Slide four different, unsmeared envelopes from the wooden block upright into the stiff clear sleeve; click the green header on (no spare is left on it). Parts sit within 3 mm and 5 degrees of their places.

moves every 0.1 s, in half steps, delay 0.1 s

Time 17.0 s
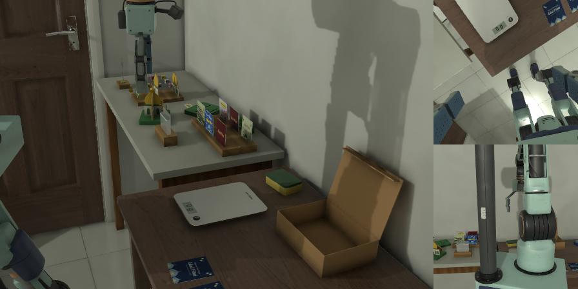C524 R460586528501600500505500400138e381486501

hold
B500501500
B500503500
B501506500
B501509500
B501513500
B502516500
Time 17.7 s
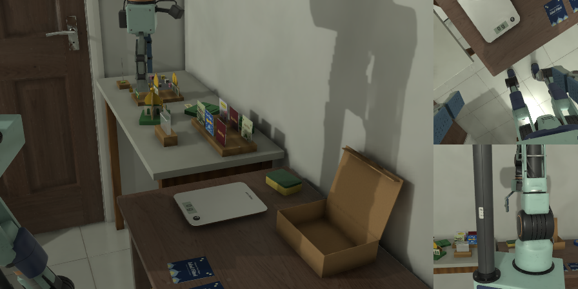C524 R460586530501600500505500400138e381486503

B502518500
B502521500
B503524500
B503526500
B503527500
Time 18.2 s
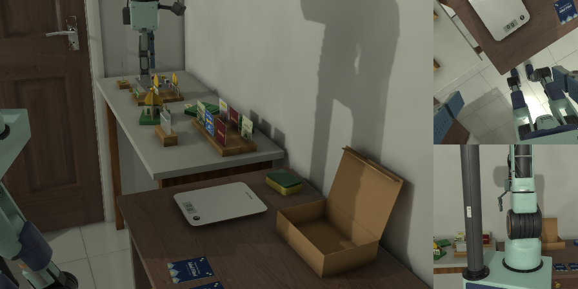C524 R461586541501600500505500400138e382486514

B503530500
B504532500
B504534500
B504536500
B504537500
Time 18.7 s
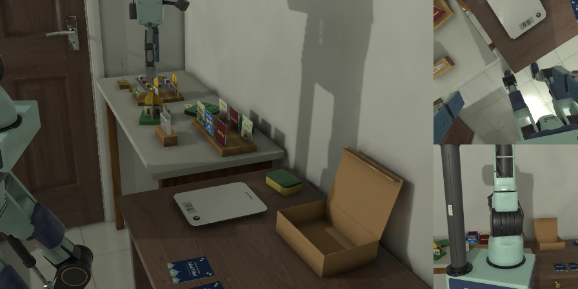C524 R462586560501600500505500400138e383486534

B504538500
B504538500
B504539500
B504539500
B504539500
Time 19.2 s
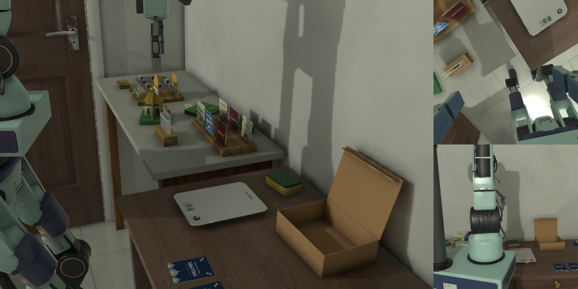C524 R463586581501600500505500400138e384486556

B505539500
B505539500
B504538500
B504536500
B504536500
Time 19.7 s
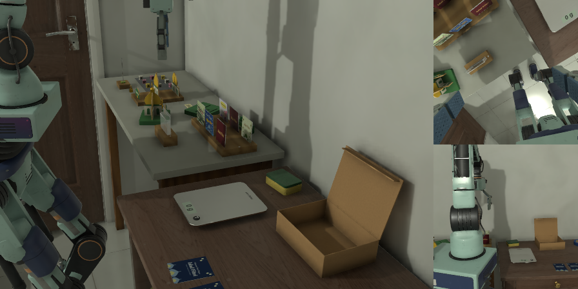C524 R464586600501600500505500400138e386486573

B504535500
B503534500
B503531500
B503529500
B503526500
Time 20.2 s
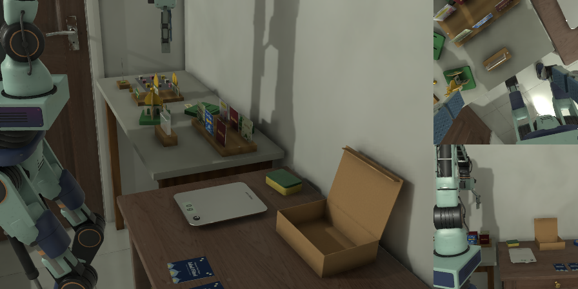C524 R465586619501600500505500400138e387486592

B503524500
B503522500
B502520500
B502517500
B502514500
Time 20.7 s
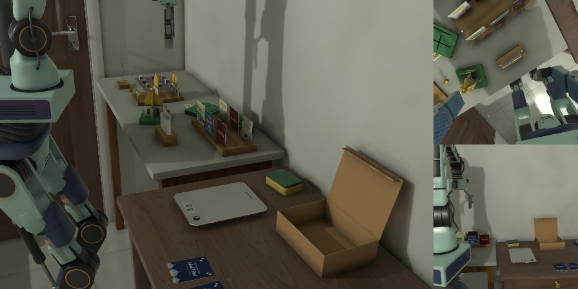C524 R466586632501600500505500400138e387486605

B501510500
B500507500
B500505500
hold
hold
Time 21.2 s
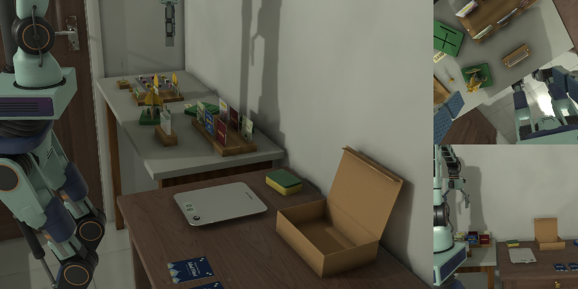C524 R466586638501600500505500400138e388486610

hold
R509510496500510500460
R522522496500520500460
R533534493500528500460
R538538492500534500460
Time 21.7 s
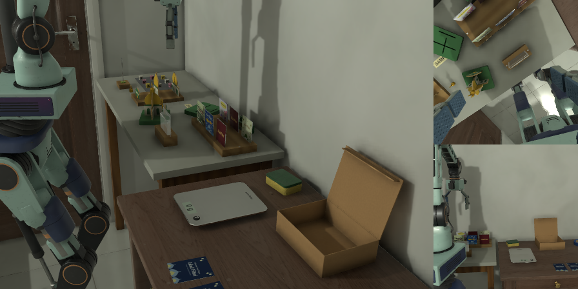C524 R470589637501600500495500400124e392487612

R538540492500536500460
R540540492500536500460
R540540490501536498460
R540542490501536498460
R538540490500536500470
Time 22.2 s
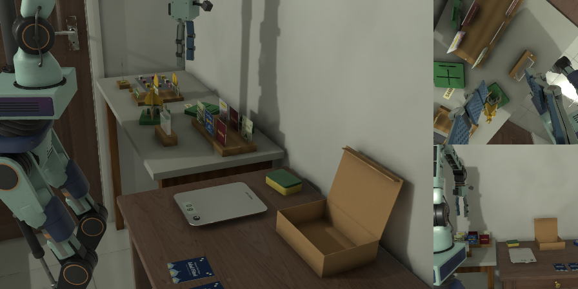C524 R480600634500600500462500407053e404492617

R538540490500538500500
R540540490501536498500
R538540492499536498500
R536544491498536499500
R531546494500534500500
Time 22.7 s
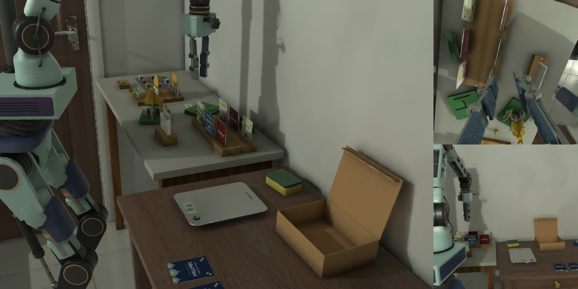C524 R490611632500600500435500424030e414497620

R527550493501536498500
R524552494501538498500
R518552497500536500500
R513554497500534500500
R509560498501524498500
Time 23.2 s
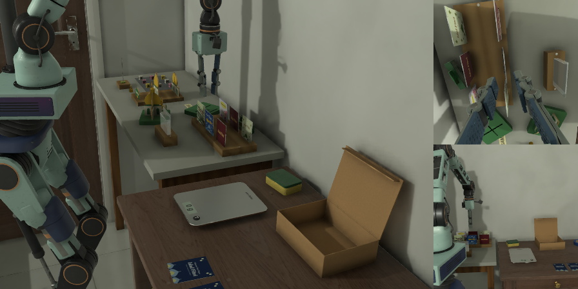C524 R497626630499600500411499454030e426507626

R504564499501514498500
R502556499
R500542500
R500520500
hold
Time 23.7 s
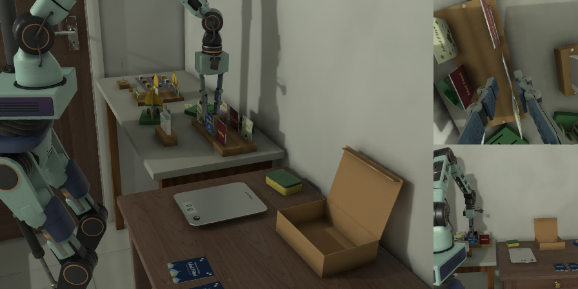C524 R499640630500600500407500462030e432512627

R500500500
hold
hold
R498502499
R497502497500502500470
hold
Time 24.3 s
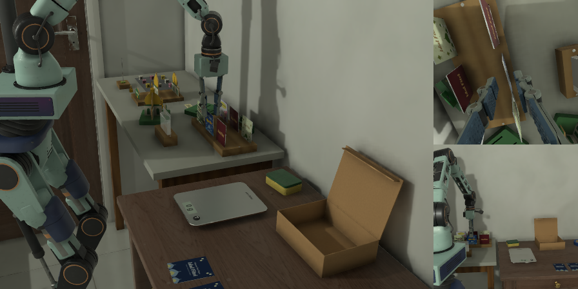C524 R498641630500600500407500463028e432513627

hold
hold
hold
hold
R500498500
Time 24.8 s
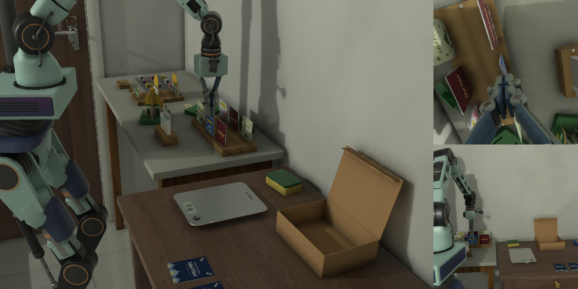C524 R498641630500600500407500463000e432513627

R500486500
R500468500
R500438500
R498414501
R487402501
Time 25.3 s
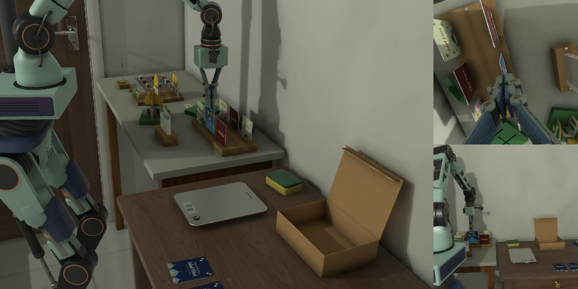C524 R498628630501600501407501463000e426507626

R470408496
R441430494
R416458495
R404482494
R400496493
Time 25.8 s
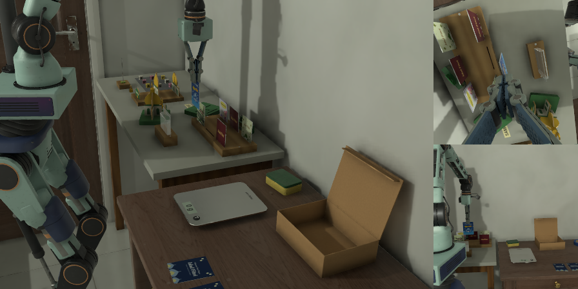C524 R481612628501600501407501463000e407493620

R410504494
R422504495
R445506495
R468508497
R484512500
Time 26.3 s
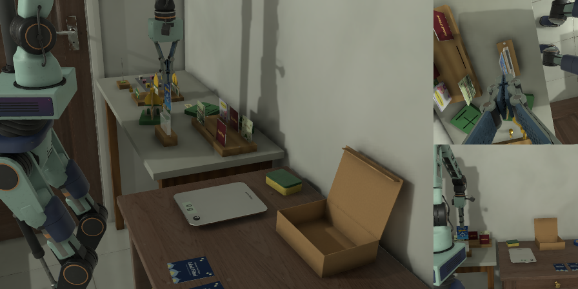C524 R463613627501600500407501463000e395488615

R492516500
hold
R498504499
hold
hold
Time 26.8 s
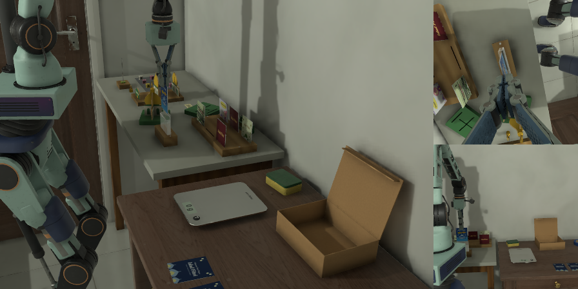C524 R461615627500600500407500463000e395488616

R502510501
R501522502
R501528502
R502530501
R502540501
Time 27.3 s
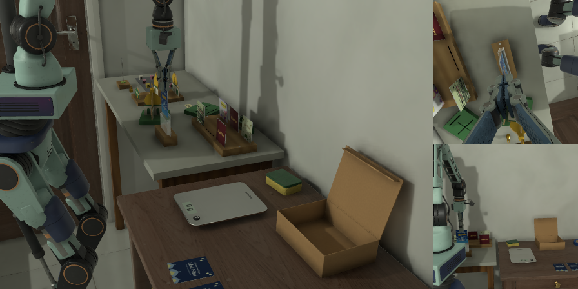C524 R462621627500600500407500463000e399490618

R500552500
R500556500
R500556500
R500542500
R500526500500500500510
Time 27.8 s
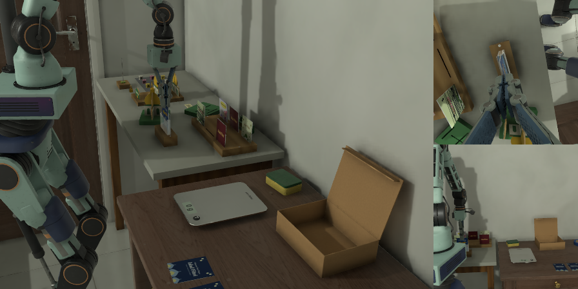C524 R462634627500600500407500463000e407494622

R498512499500500500504
hold
hold
hold
hold
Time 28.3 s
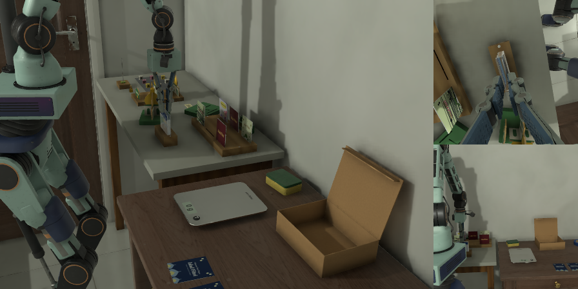C524 R462637627500600500407500463010e410496623

hold
R502484499500500500520
R507470496
R524466490
R542472483
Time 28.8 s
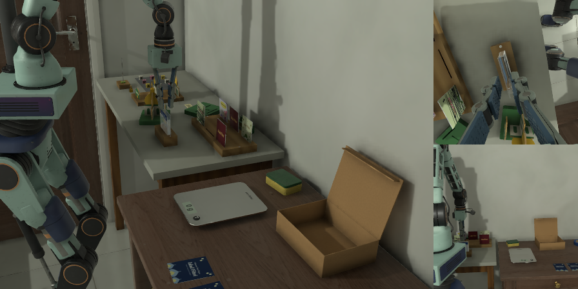C524 R463632627500600500407500463025e408494622

R561484474
R578496468
R589500463
R598500461
R599500459
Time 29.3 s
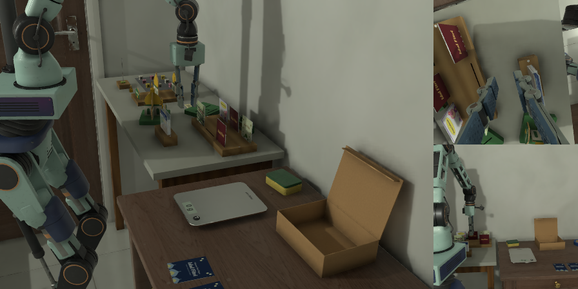C524 R486629617499600500407499463030e420501620

R594502460
R580504466
R566512473
R544530483
R524546490
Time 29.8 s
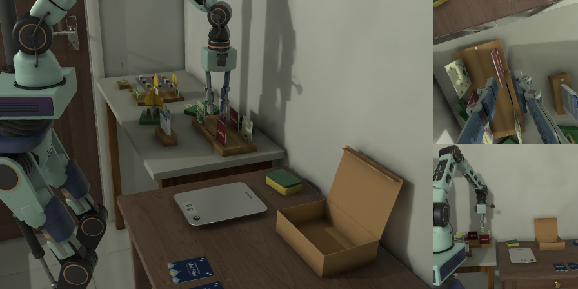C524 R505633609499600500407499463030e434512617

R509548496
R504538499
R500522500
hold
hold
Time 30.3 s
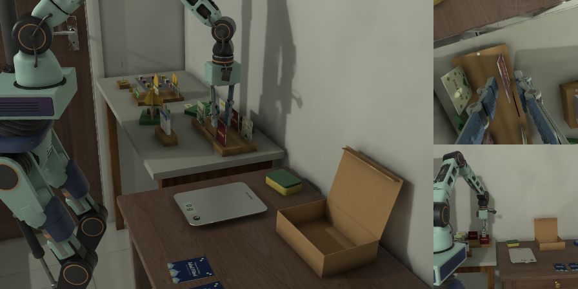C524 R507641608500600500407500463030e438516617

hold
R500500500500498500470
hold
hold
hold
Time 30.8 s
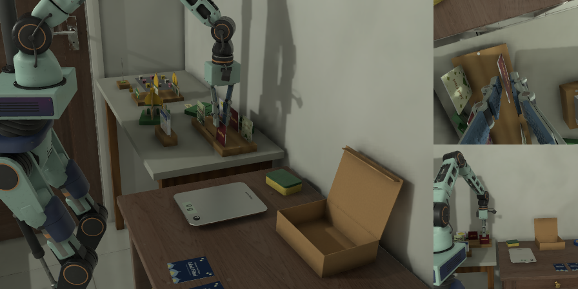C524 R507641608500600500407500462005e438516617

hold
hold
R500496500
R500484500
R500466500
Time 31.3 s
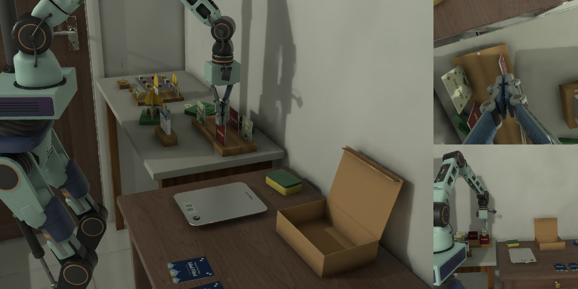C524 R507639608500600500407500462000e438515617

R500438500
R498414501
R486402504
R470406510
R444428522
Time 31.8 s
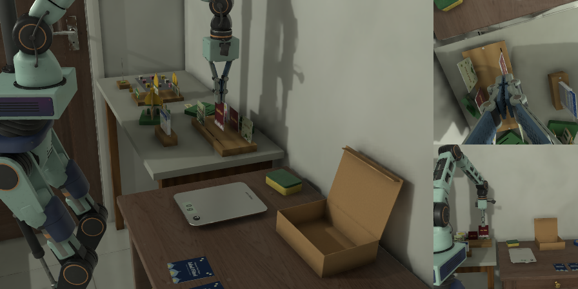C524 R504617609501600500407501462000e426505616

R419456531
R407482536
R405498536
R401506537
R401504535499500502500
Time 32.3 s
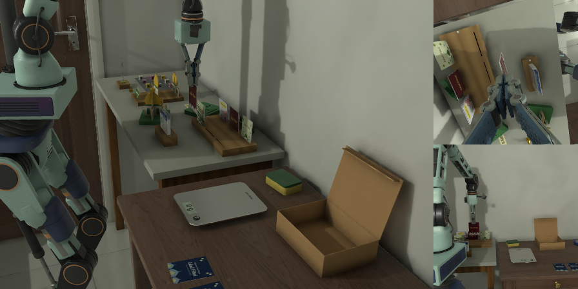C524 R479612619501600500407501462000e406492616

R408502532
R421502530
R440506523
R461508514
R479514507
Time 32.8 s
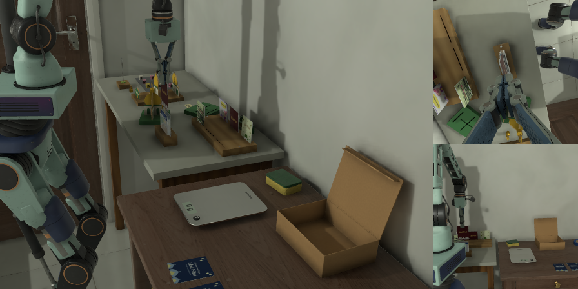C524 R460613626500600500407500462000e393487613

R491518504
R496514501
hold
R500500500
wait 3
R502508501
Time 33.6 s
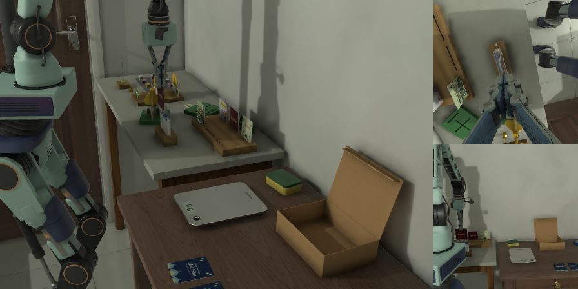C524 R459616626500600500407500462000e394488614

R505516504
R515518506
R521514508
R513512506
R506514502
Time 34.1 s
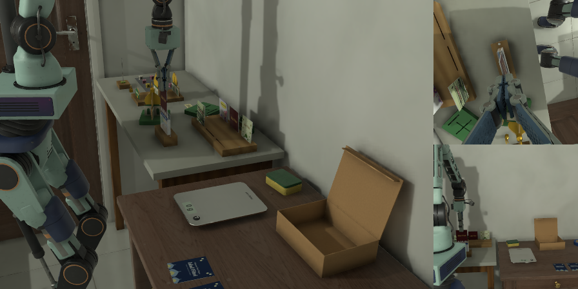C524 R461619627499600500407499462000e398489616

R500524500
R500538500
R500552500
R500560500
R500554500
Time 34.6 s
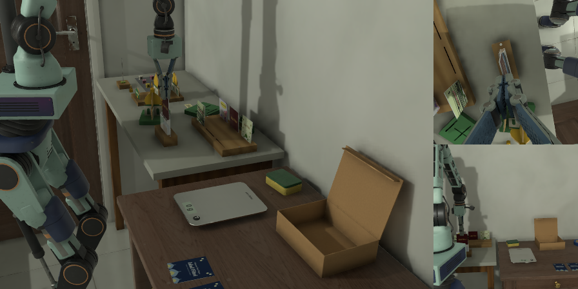C524 R462630628500600500407500462000e407493621

R500538500501500498510
R498518499501500498504
R500504500500500500500
hold
hold
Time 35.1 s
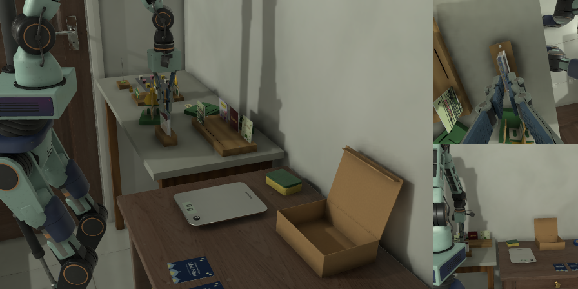C524 R462637628500600500407500462010e410496622

hold
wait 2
R502486501500500500520
R505472504
R519466514
R535470524
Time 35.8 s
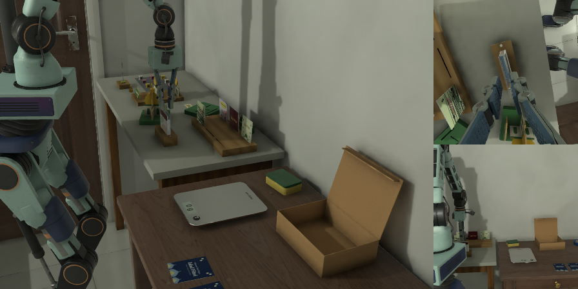C524 R463632628500600500407500462029e408494621

R555484534
R567496542
R579500551
R584500557
R586502557
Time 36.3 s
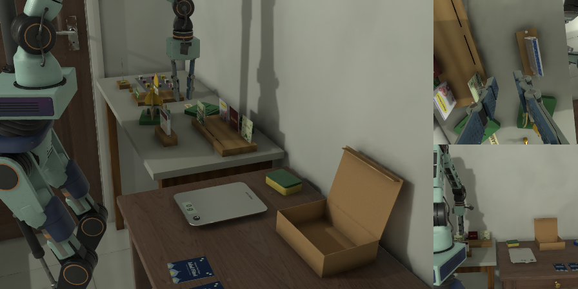C524 R480629639499600500407499462030e418502629

R586502555
R584500555
R582500554
R572506547
R557512535
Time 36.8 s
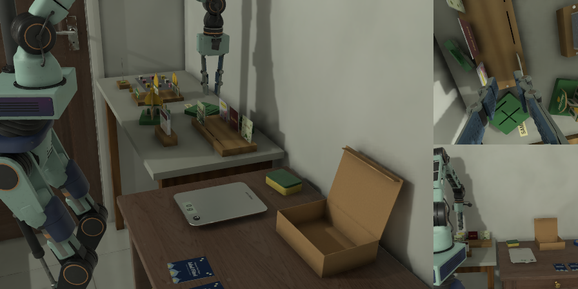C524 R501629653499600500407499462030e429514635

R537530523
R522546512
R509546505
R502538501
R500520500
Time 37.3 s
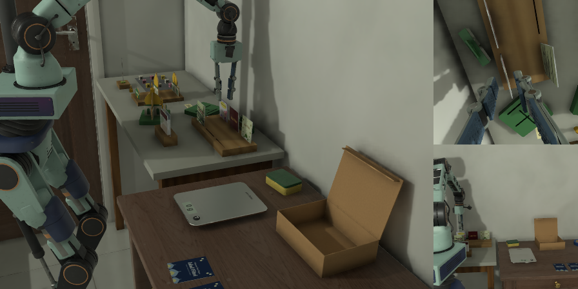C524 R510639659499600500407499462030e437525639

R500506500
hold
hold
R500500500500500500470
hold
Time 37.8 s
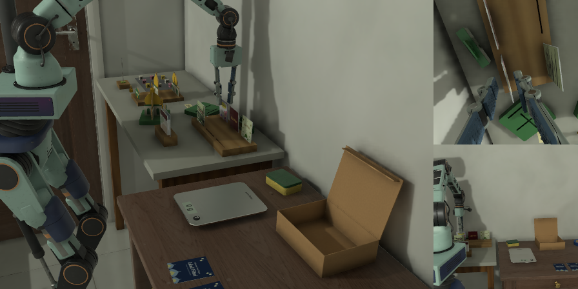C524 R510641659500600500407500462030e437526639

hold
hold
hold
hold
hold
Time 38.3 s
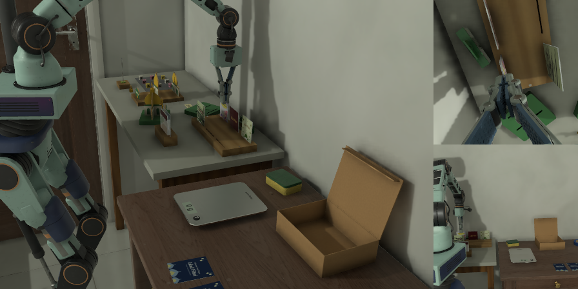C524 R510641659500600500407500462000e437526639

hold
R500492500
R500478500
R500452500
R499424502
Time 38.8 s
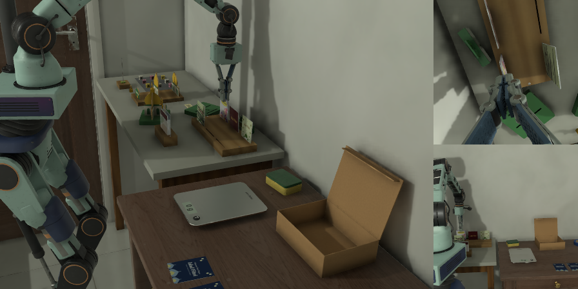C524 R510636659500600500407500462000e436523639

R492406498
R482402489
R465418476
R442444461
R422468451
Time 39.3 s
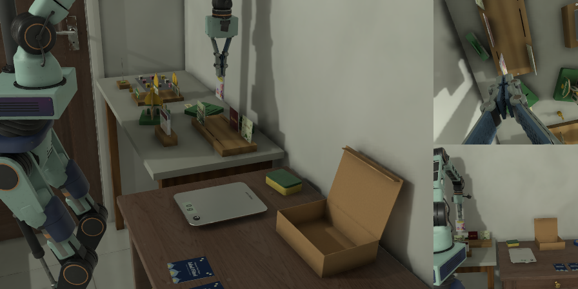C524 R503613654500600500407500462000e424508633

R414486445
R414498443
R412504442
R410504442
R412502444
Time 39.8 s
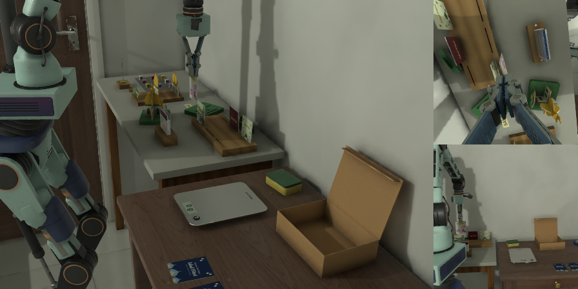C524 R482612640501600500407501462000e410496625

R418502446
R426502452
R438504460
R458506472
R475512485
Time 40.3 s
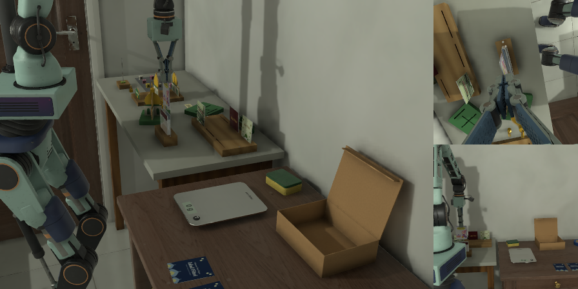C524 R461613627500600500407500462000e393488614

R488518492
R495514496
R498508499
R500502500
hold
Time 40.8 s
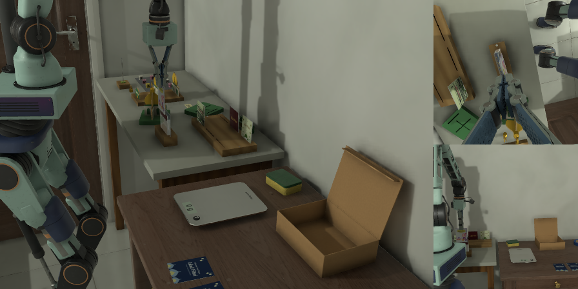C524 R459616626500600500407500462000e394488614

hold
R502508501
R503516503
R509518505
R517514507
R513512506
R506514502
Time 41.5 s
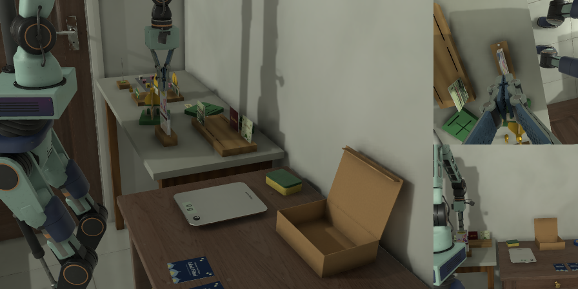C524 R462619627499600500407499462000e399490617

R500524500
R500538500
R500552500
R500560500
R500552500
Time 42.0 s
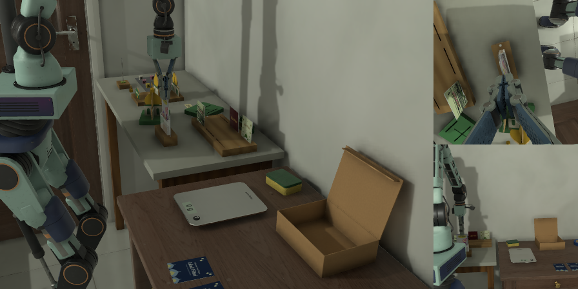C524 R462630627499600500407499462000e407493620

R500538500501500498510
R498520499501500498504
hold
hold
hold
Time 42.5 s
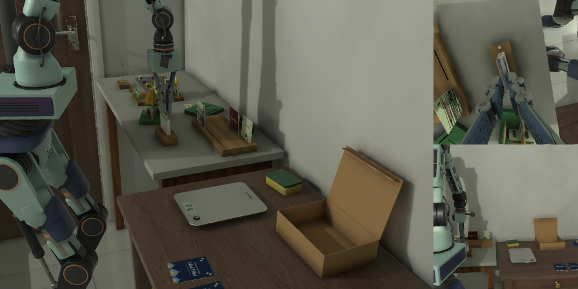C524 R462637627500600500407500462010e410495622

hold
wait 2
R504482499500500500520
R511468499
R528466495
R550474493e511506505
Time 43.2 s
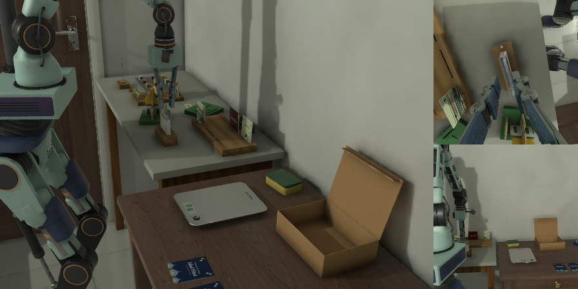C524 R465631626501600500407500462030e408494620

R575486490
R593496486
R605500481
R611502483
R610502485
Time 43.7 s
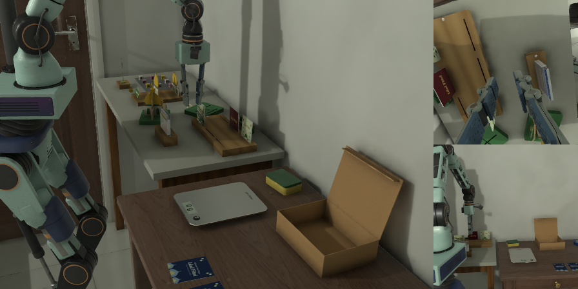C524 R490629623499600500407499462030e423503622

R611500483
R613500482
R608500484
R599502486
R582508490
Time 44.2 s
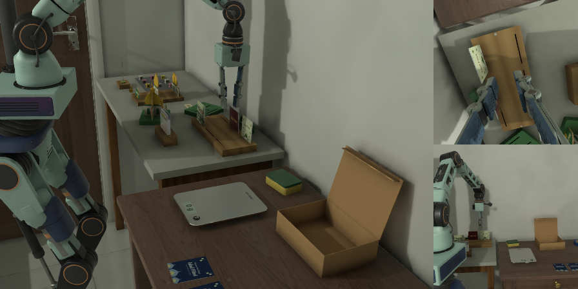C524 R516629619499600500407499462030e437516621

R558528491
R537546496
R517550499
R504540499
R500522500
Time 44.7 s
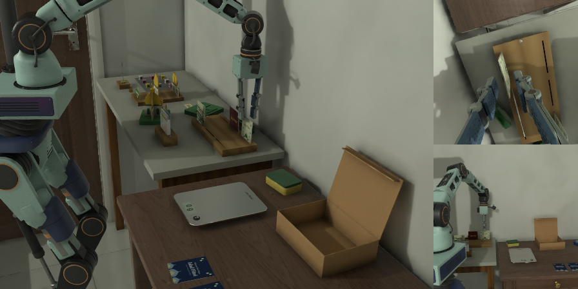C524 R528640617500600500407500462030e449532620

hold
hold
hold
R499500498
R499500498500500500470
R499500498
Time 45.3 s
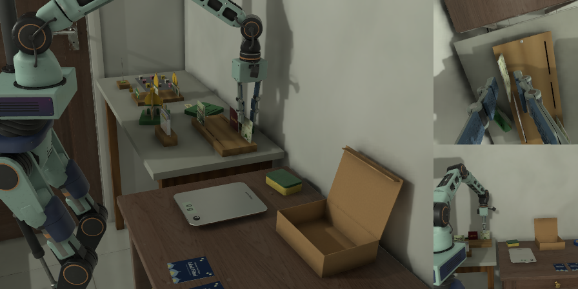C524 R527641617500600500407500462030e449532620

hold
hold
hold
hold
R500498500
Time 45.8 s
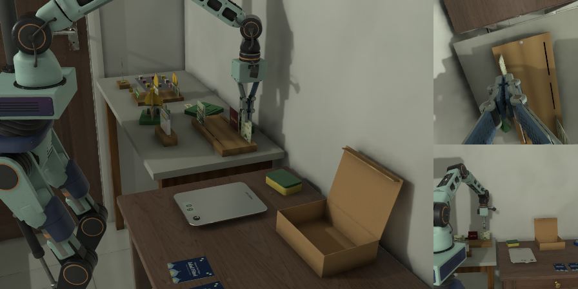C524 R527641617500600500407500462000e448532619

R500482500
R500462500
R500430500
R496406501
R481396503
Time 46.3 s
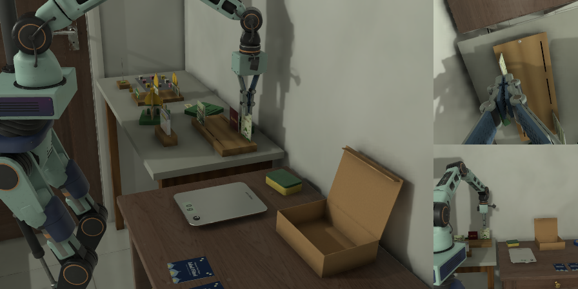C524 R527630617501600500407500462000e445525619

R459406505
R431436510
R404464515
R392486516
R390498515
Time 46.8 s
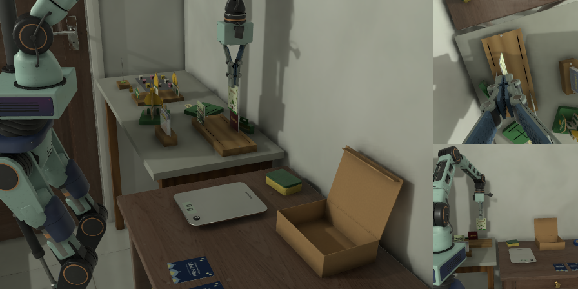C524 R513612619501600500407501462000e430509620

R390504515
R390502515
R392502516
R392504516
R396502515
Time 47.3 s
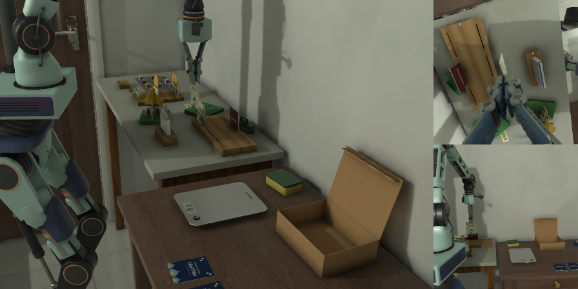C524 R480612623501600500407501462000e404492617

R405502513
R428504511
R455508506
R476514504
R487518501
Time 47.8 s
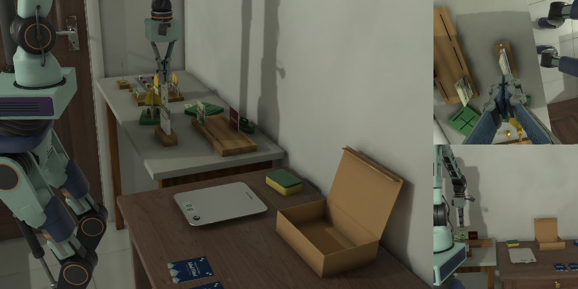C524 R461613626501600500407501462000e393487614

R496514501
hold
R500500500
hold
R500502500
R500508500
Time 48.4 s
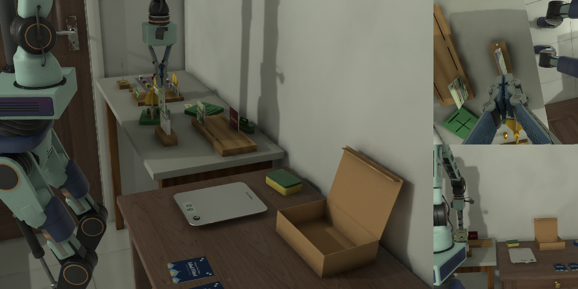C524 R459616626500600500407500462000e394488614

R502516501
R509516505
R517514507
R513512506
R504514501
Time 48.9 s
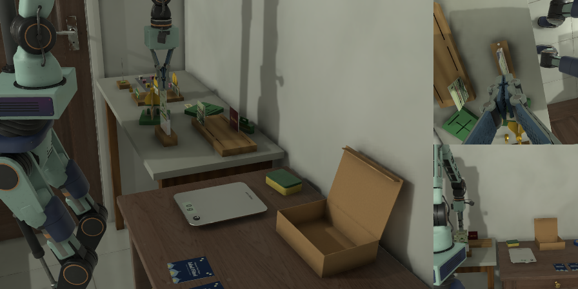C524 R461619627500600500407500462000e398489617

R500524500
R500536500
R500552500
R500560500
R500554500
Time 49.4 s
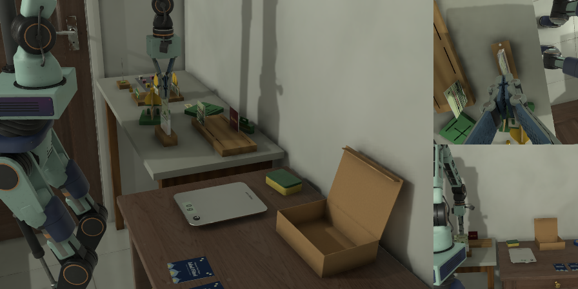C524 R461629627500600500407500462000e406493620

R500538500500500500510
R500520500500500500504
hold
hold
hold
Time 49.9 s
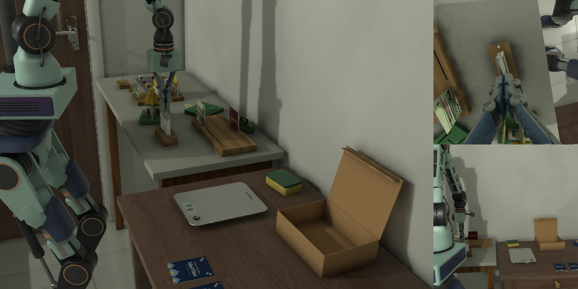C524 R461637627500600500407500462002e410495622

hold
hold
R502484501500500500508
R508466502
R530458511501498498500
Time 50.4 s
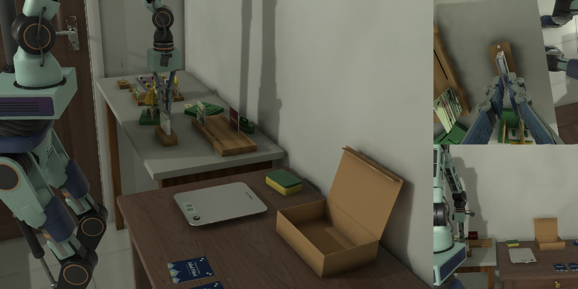C524 R462634627500600500407500462017e408494621

R555462518501496498500
R580478524500492500500
R594494528501488498500
R603500533502484499500
R600500534502484499500
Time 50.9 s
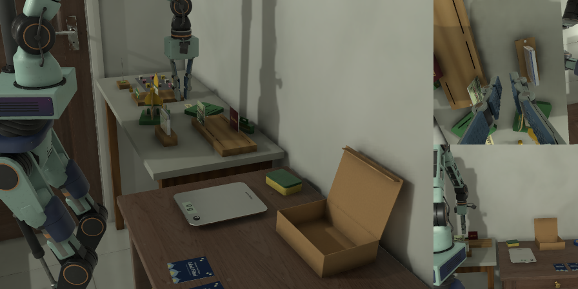C524 R478627632501600500410501457018e414497623

R605500533503484497500
R605502533502482494500
R605502533502482494500
R605502533503484497500
R601516532503486497500
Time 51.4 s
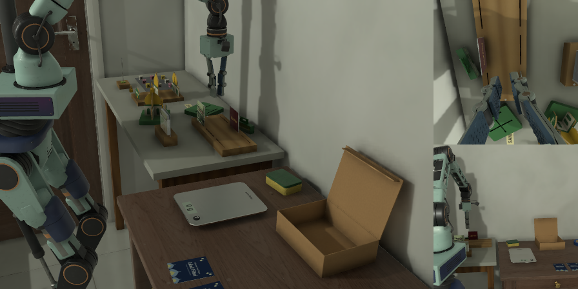C524 R506628642502600502418503443018e431512628

R591534530502486494500
R564564522
R536582514
R517574507
R505550504
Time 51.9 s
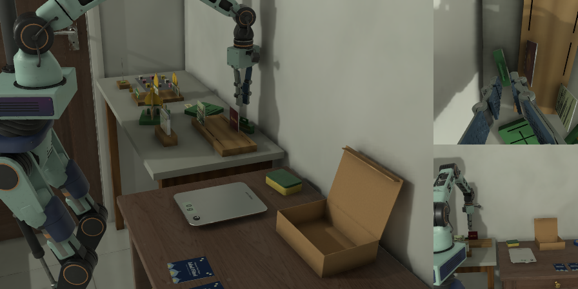C524 R526642649503600503424504435018e447535630

R502522501
hold
hold
hold
R499522502500500500497
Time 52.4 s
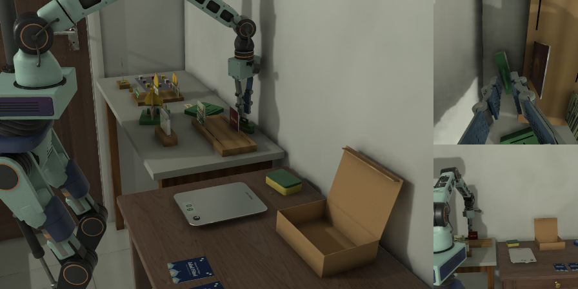C524 R527647649504600503424505436018e448536631

R501542504
R501540502
R502520501
R500508500
hold
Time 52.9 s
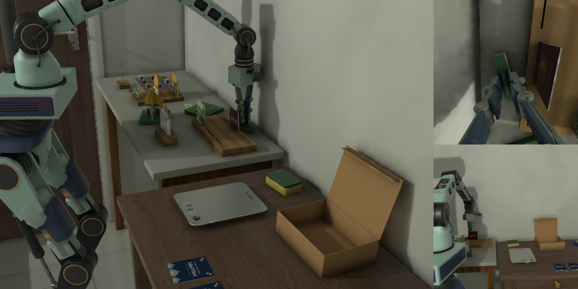C524 R527654649504600503424505436015e449540631

hold
R500500500500500500485
hold
hold
hold
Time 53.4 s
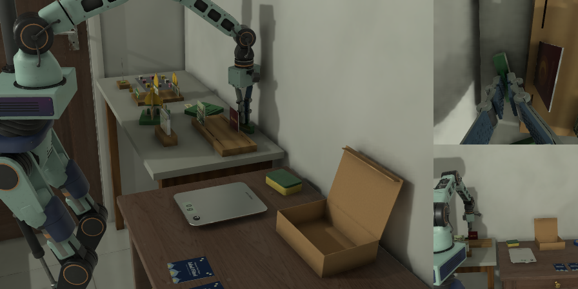C524 R527654649504600503424505436003e449540631

hold
hold
hold
hold
R498484499
R499464498
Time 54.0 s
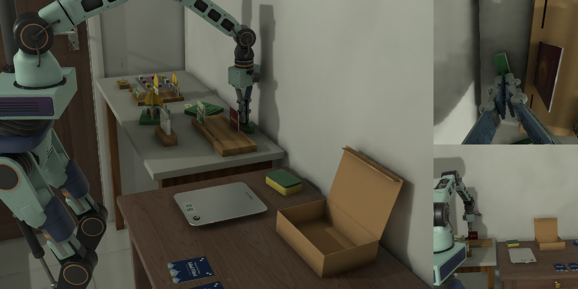C524 R527653649504600503424505436002e449539631

R499436498
R497414497
R493402496
R485400494
R460418487499504502500
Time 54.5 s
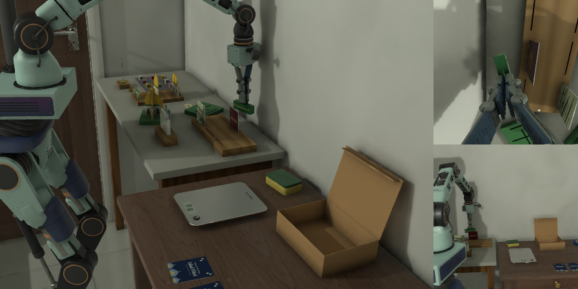C524 R526633648505600503424506436002e444530630

R434440477499510504500
R414468472499514504500
R405492469499516504500
R399506468499516504500
R399506468497516503500
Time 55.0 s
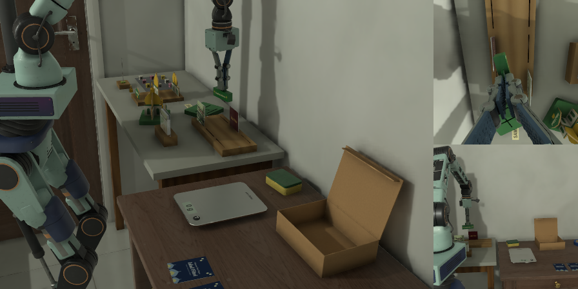C524 R503623641504600503416504446002e426507626

R401504468496516505500
R403504469498516506500
R401504468499516504500
R401504466497516503500
R411502471497512503500
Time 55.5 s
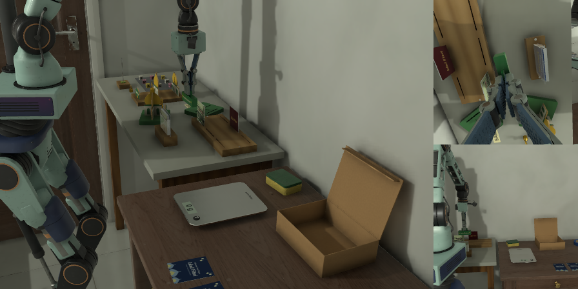C524 R478624633502600501409502458002e413497623

R425504477499508504500
R447506483
R468508489499502502500
R483514495
R490516497
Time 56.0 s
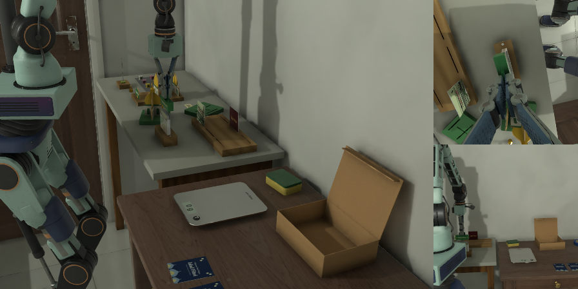C524 R463626627500600500407500463002e403491619

R496510499
R500504500
hold
R500500500
hold
R498502499
R500506500
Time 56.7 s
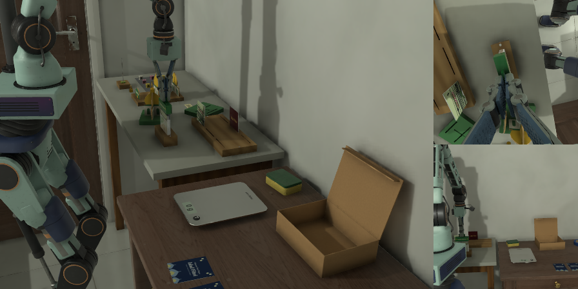C524 R462627627500600500407500463002e404492619

R500508500
R500510500
R498512499501500498500
R500512500
R500510500
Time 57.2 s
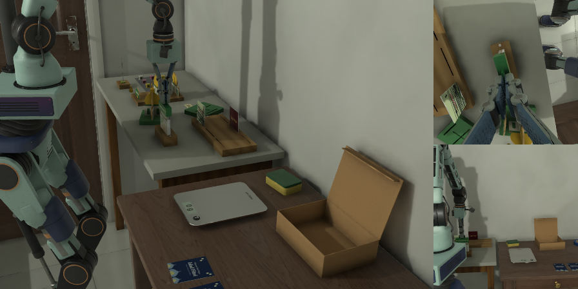C524 R462630627501600500407501463002e405493620

R500510500
R500510500
R500512500
R500512500
R500510500
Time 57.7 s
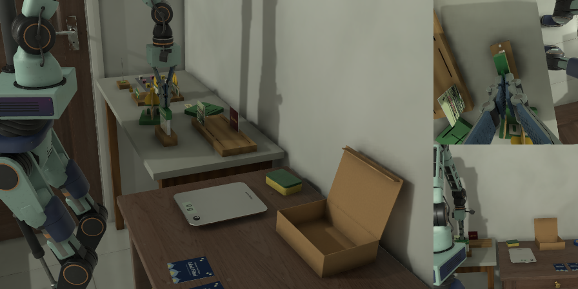C524 R462633627501600500407501463002e408494621

R500510500
R500510500
R500506500
hold
R500504500
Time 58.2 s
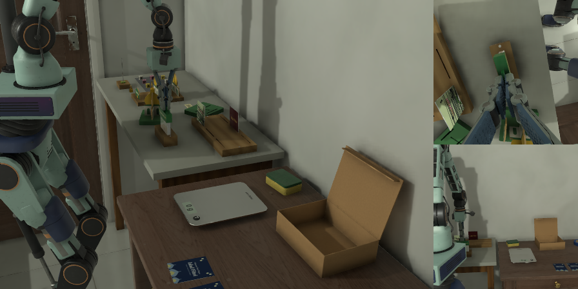C524 R462635627501600500407501463002e409494621

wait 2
R500508500
R500510500
R500512500
R500516500
R498518499
R498520499
hold
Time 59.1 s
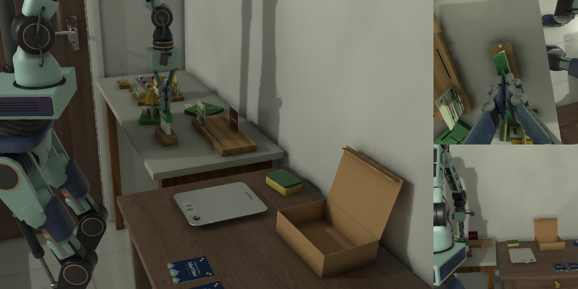C524 R462635627501600500407501463002e409495621

hold
R500512500
R500504500
R500498500
R500494500
R500492500
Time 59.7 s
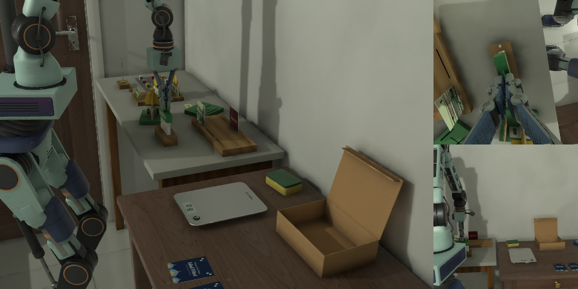C524 R462635627501600500407501463002e409495621

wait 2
R500500500
hold
R500504500
R500508500500500500512
hold
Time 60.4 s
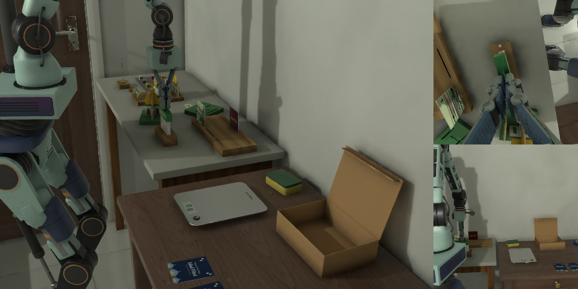C524 R462635627501600500407501463002e408494621

hold
hold
R500498500500500500527
R500484500
R498464499
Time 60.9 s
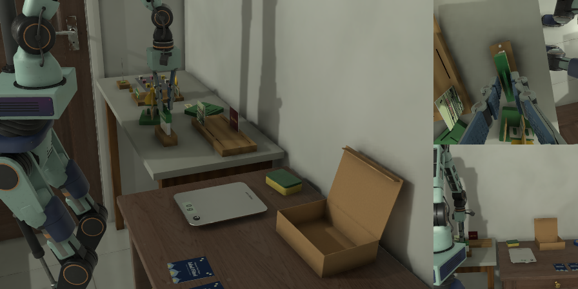C524 R462635627501600500407501463029e408494621

R495436496
R487414494
R474406491
R464412486
R468434487
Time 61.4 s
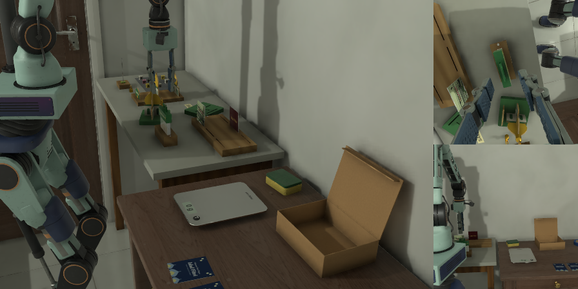C524 R459617626501600500407501463045e394488614

R478458490
R491484495
R498496499
hold
hold
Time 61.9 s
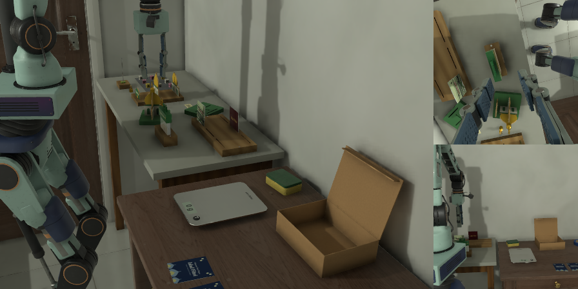C524 R454607624501600500407501463045e383485608

hold
hold
hold
hold
hold
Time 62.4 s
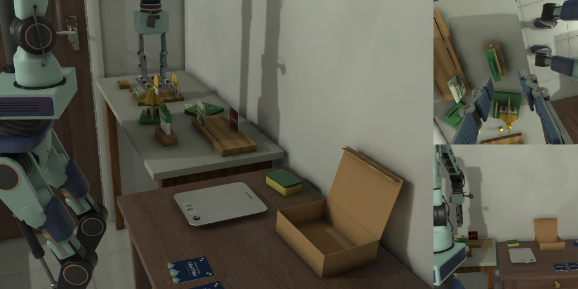C524 R454607624501600500407501463045e383485608

hold
hold
hold
hold
hold
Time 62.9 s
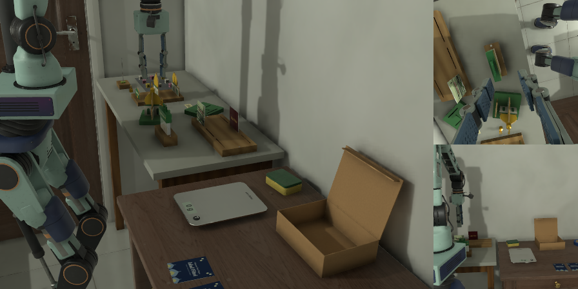C524 R454607624501600500407501463045e384485608

done
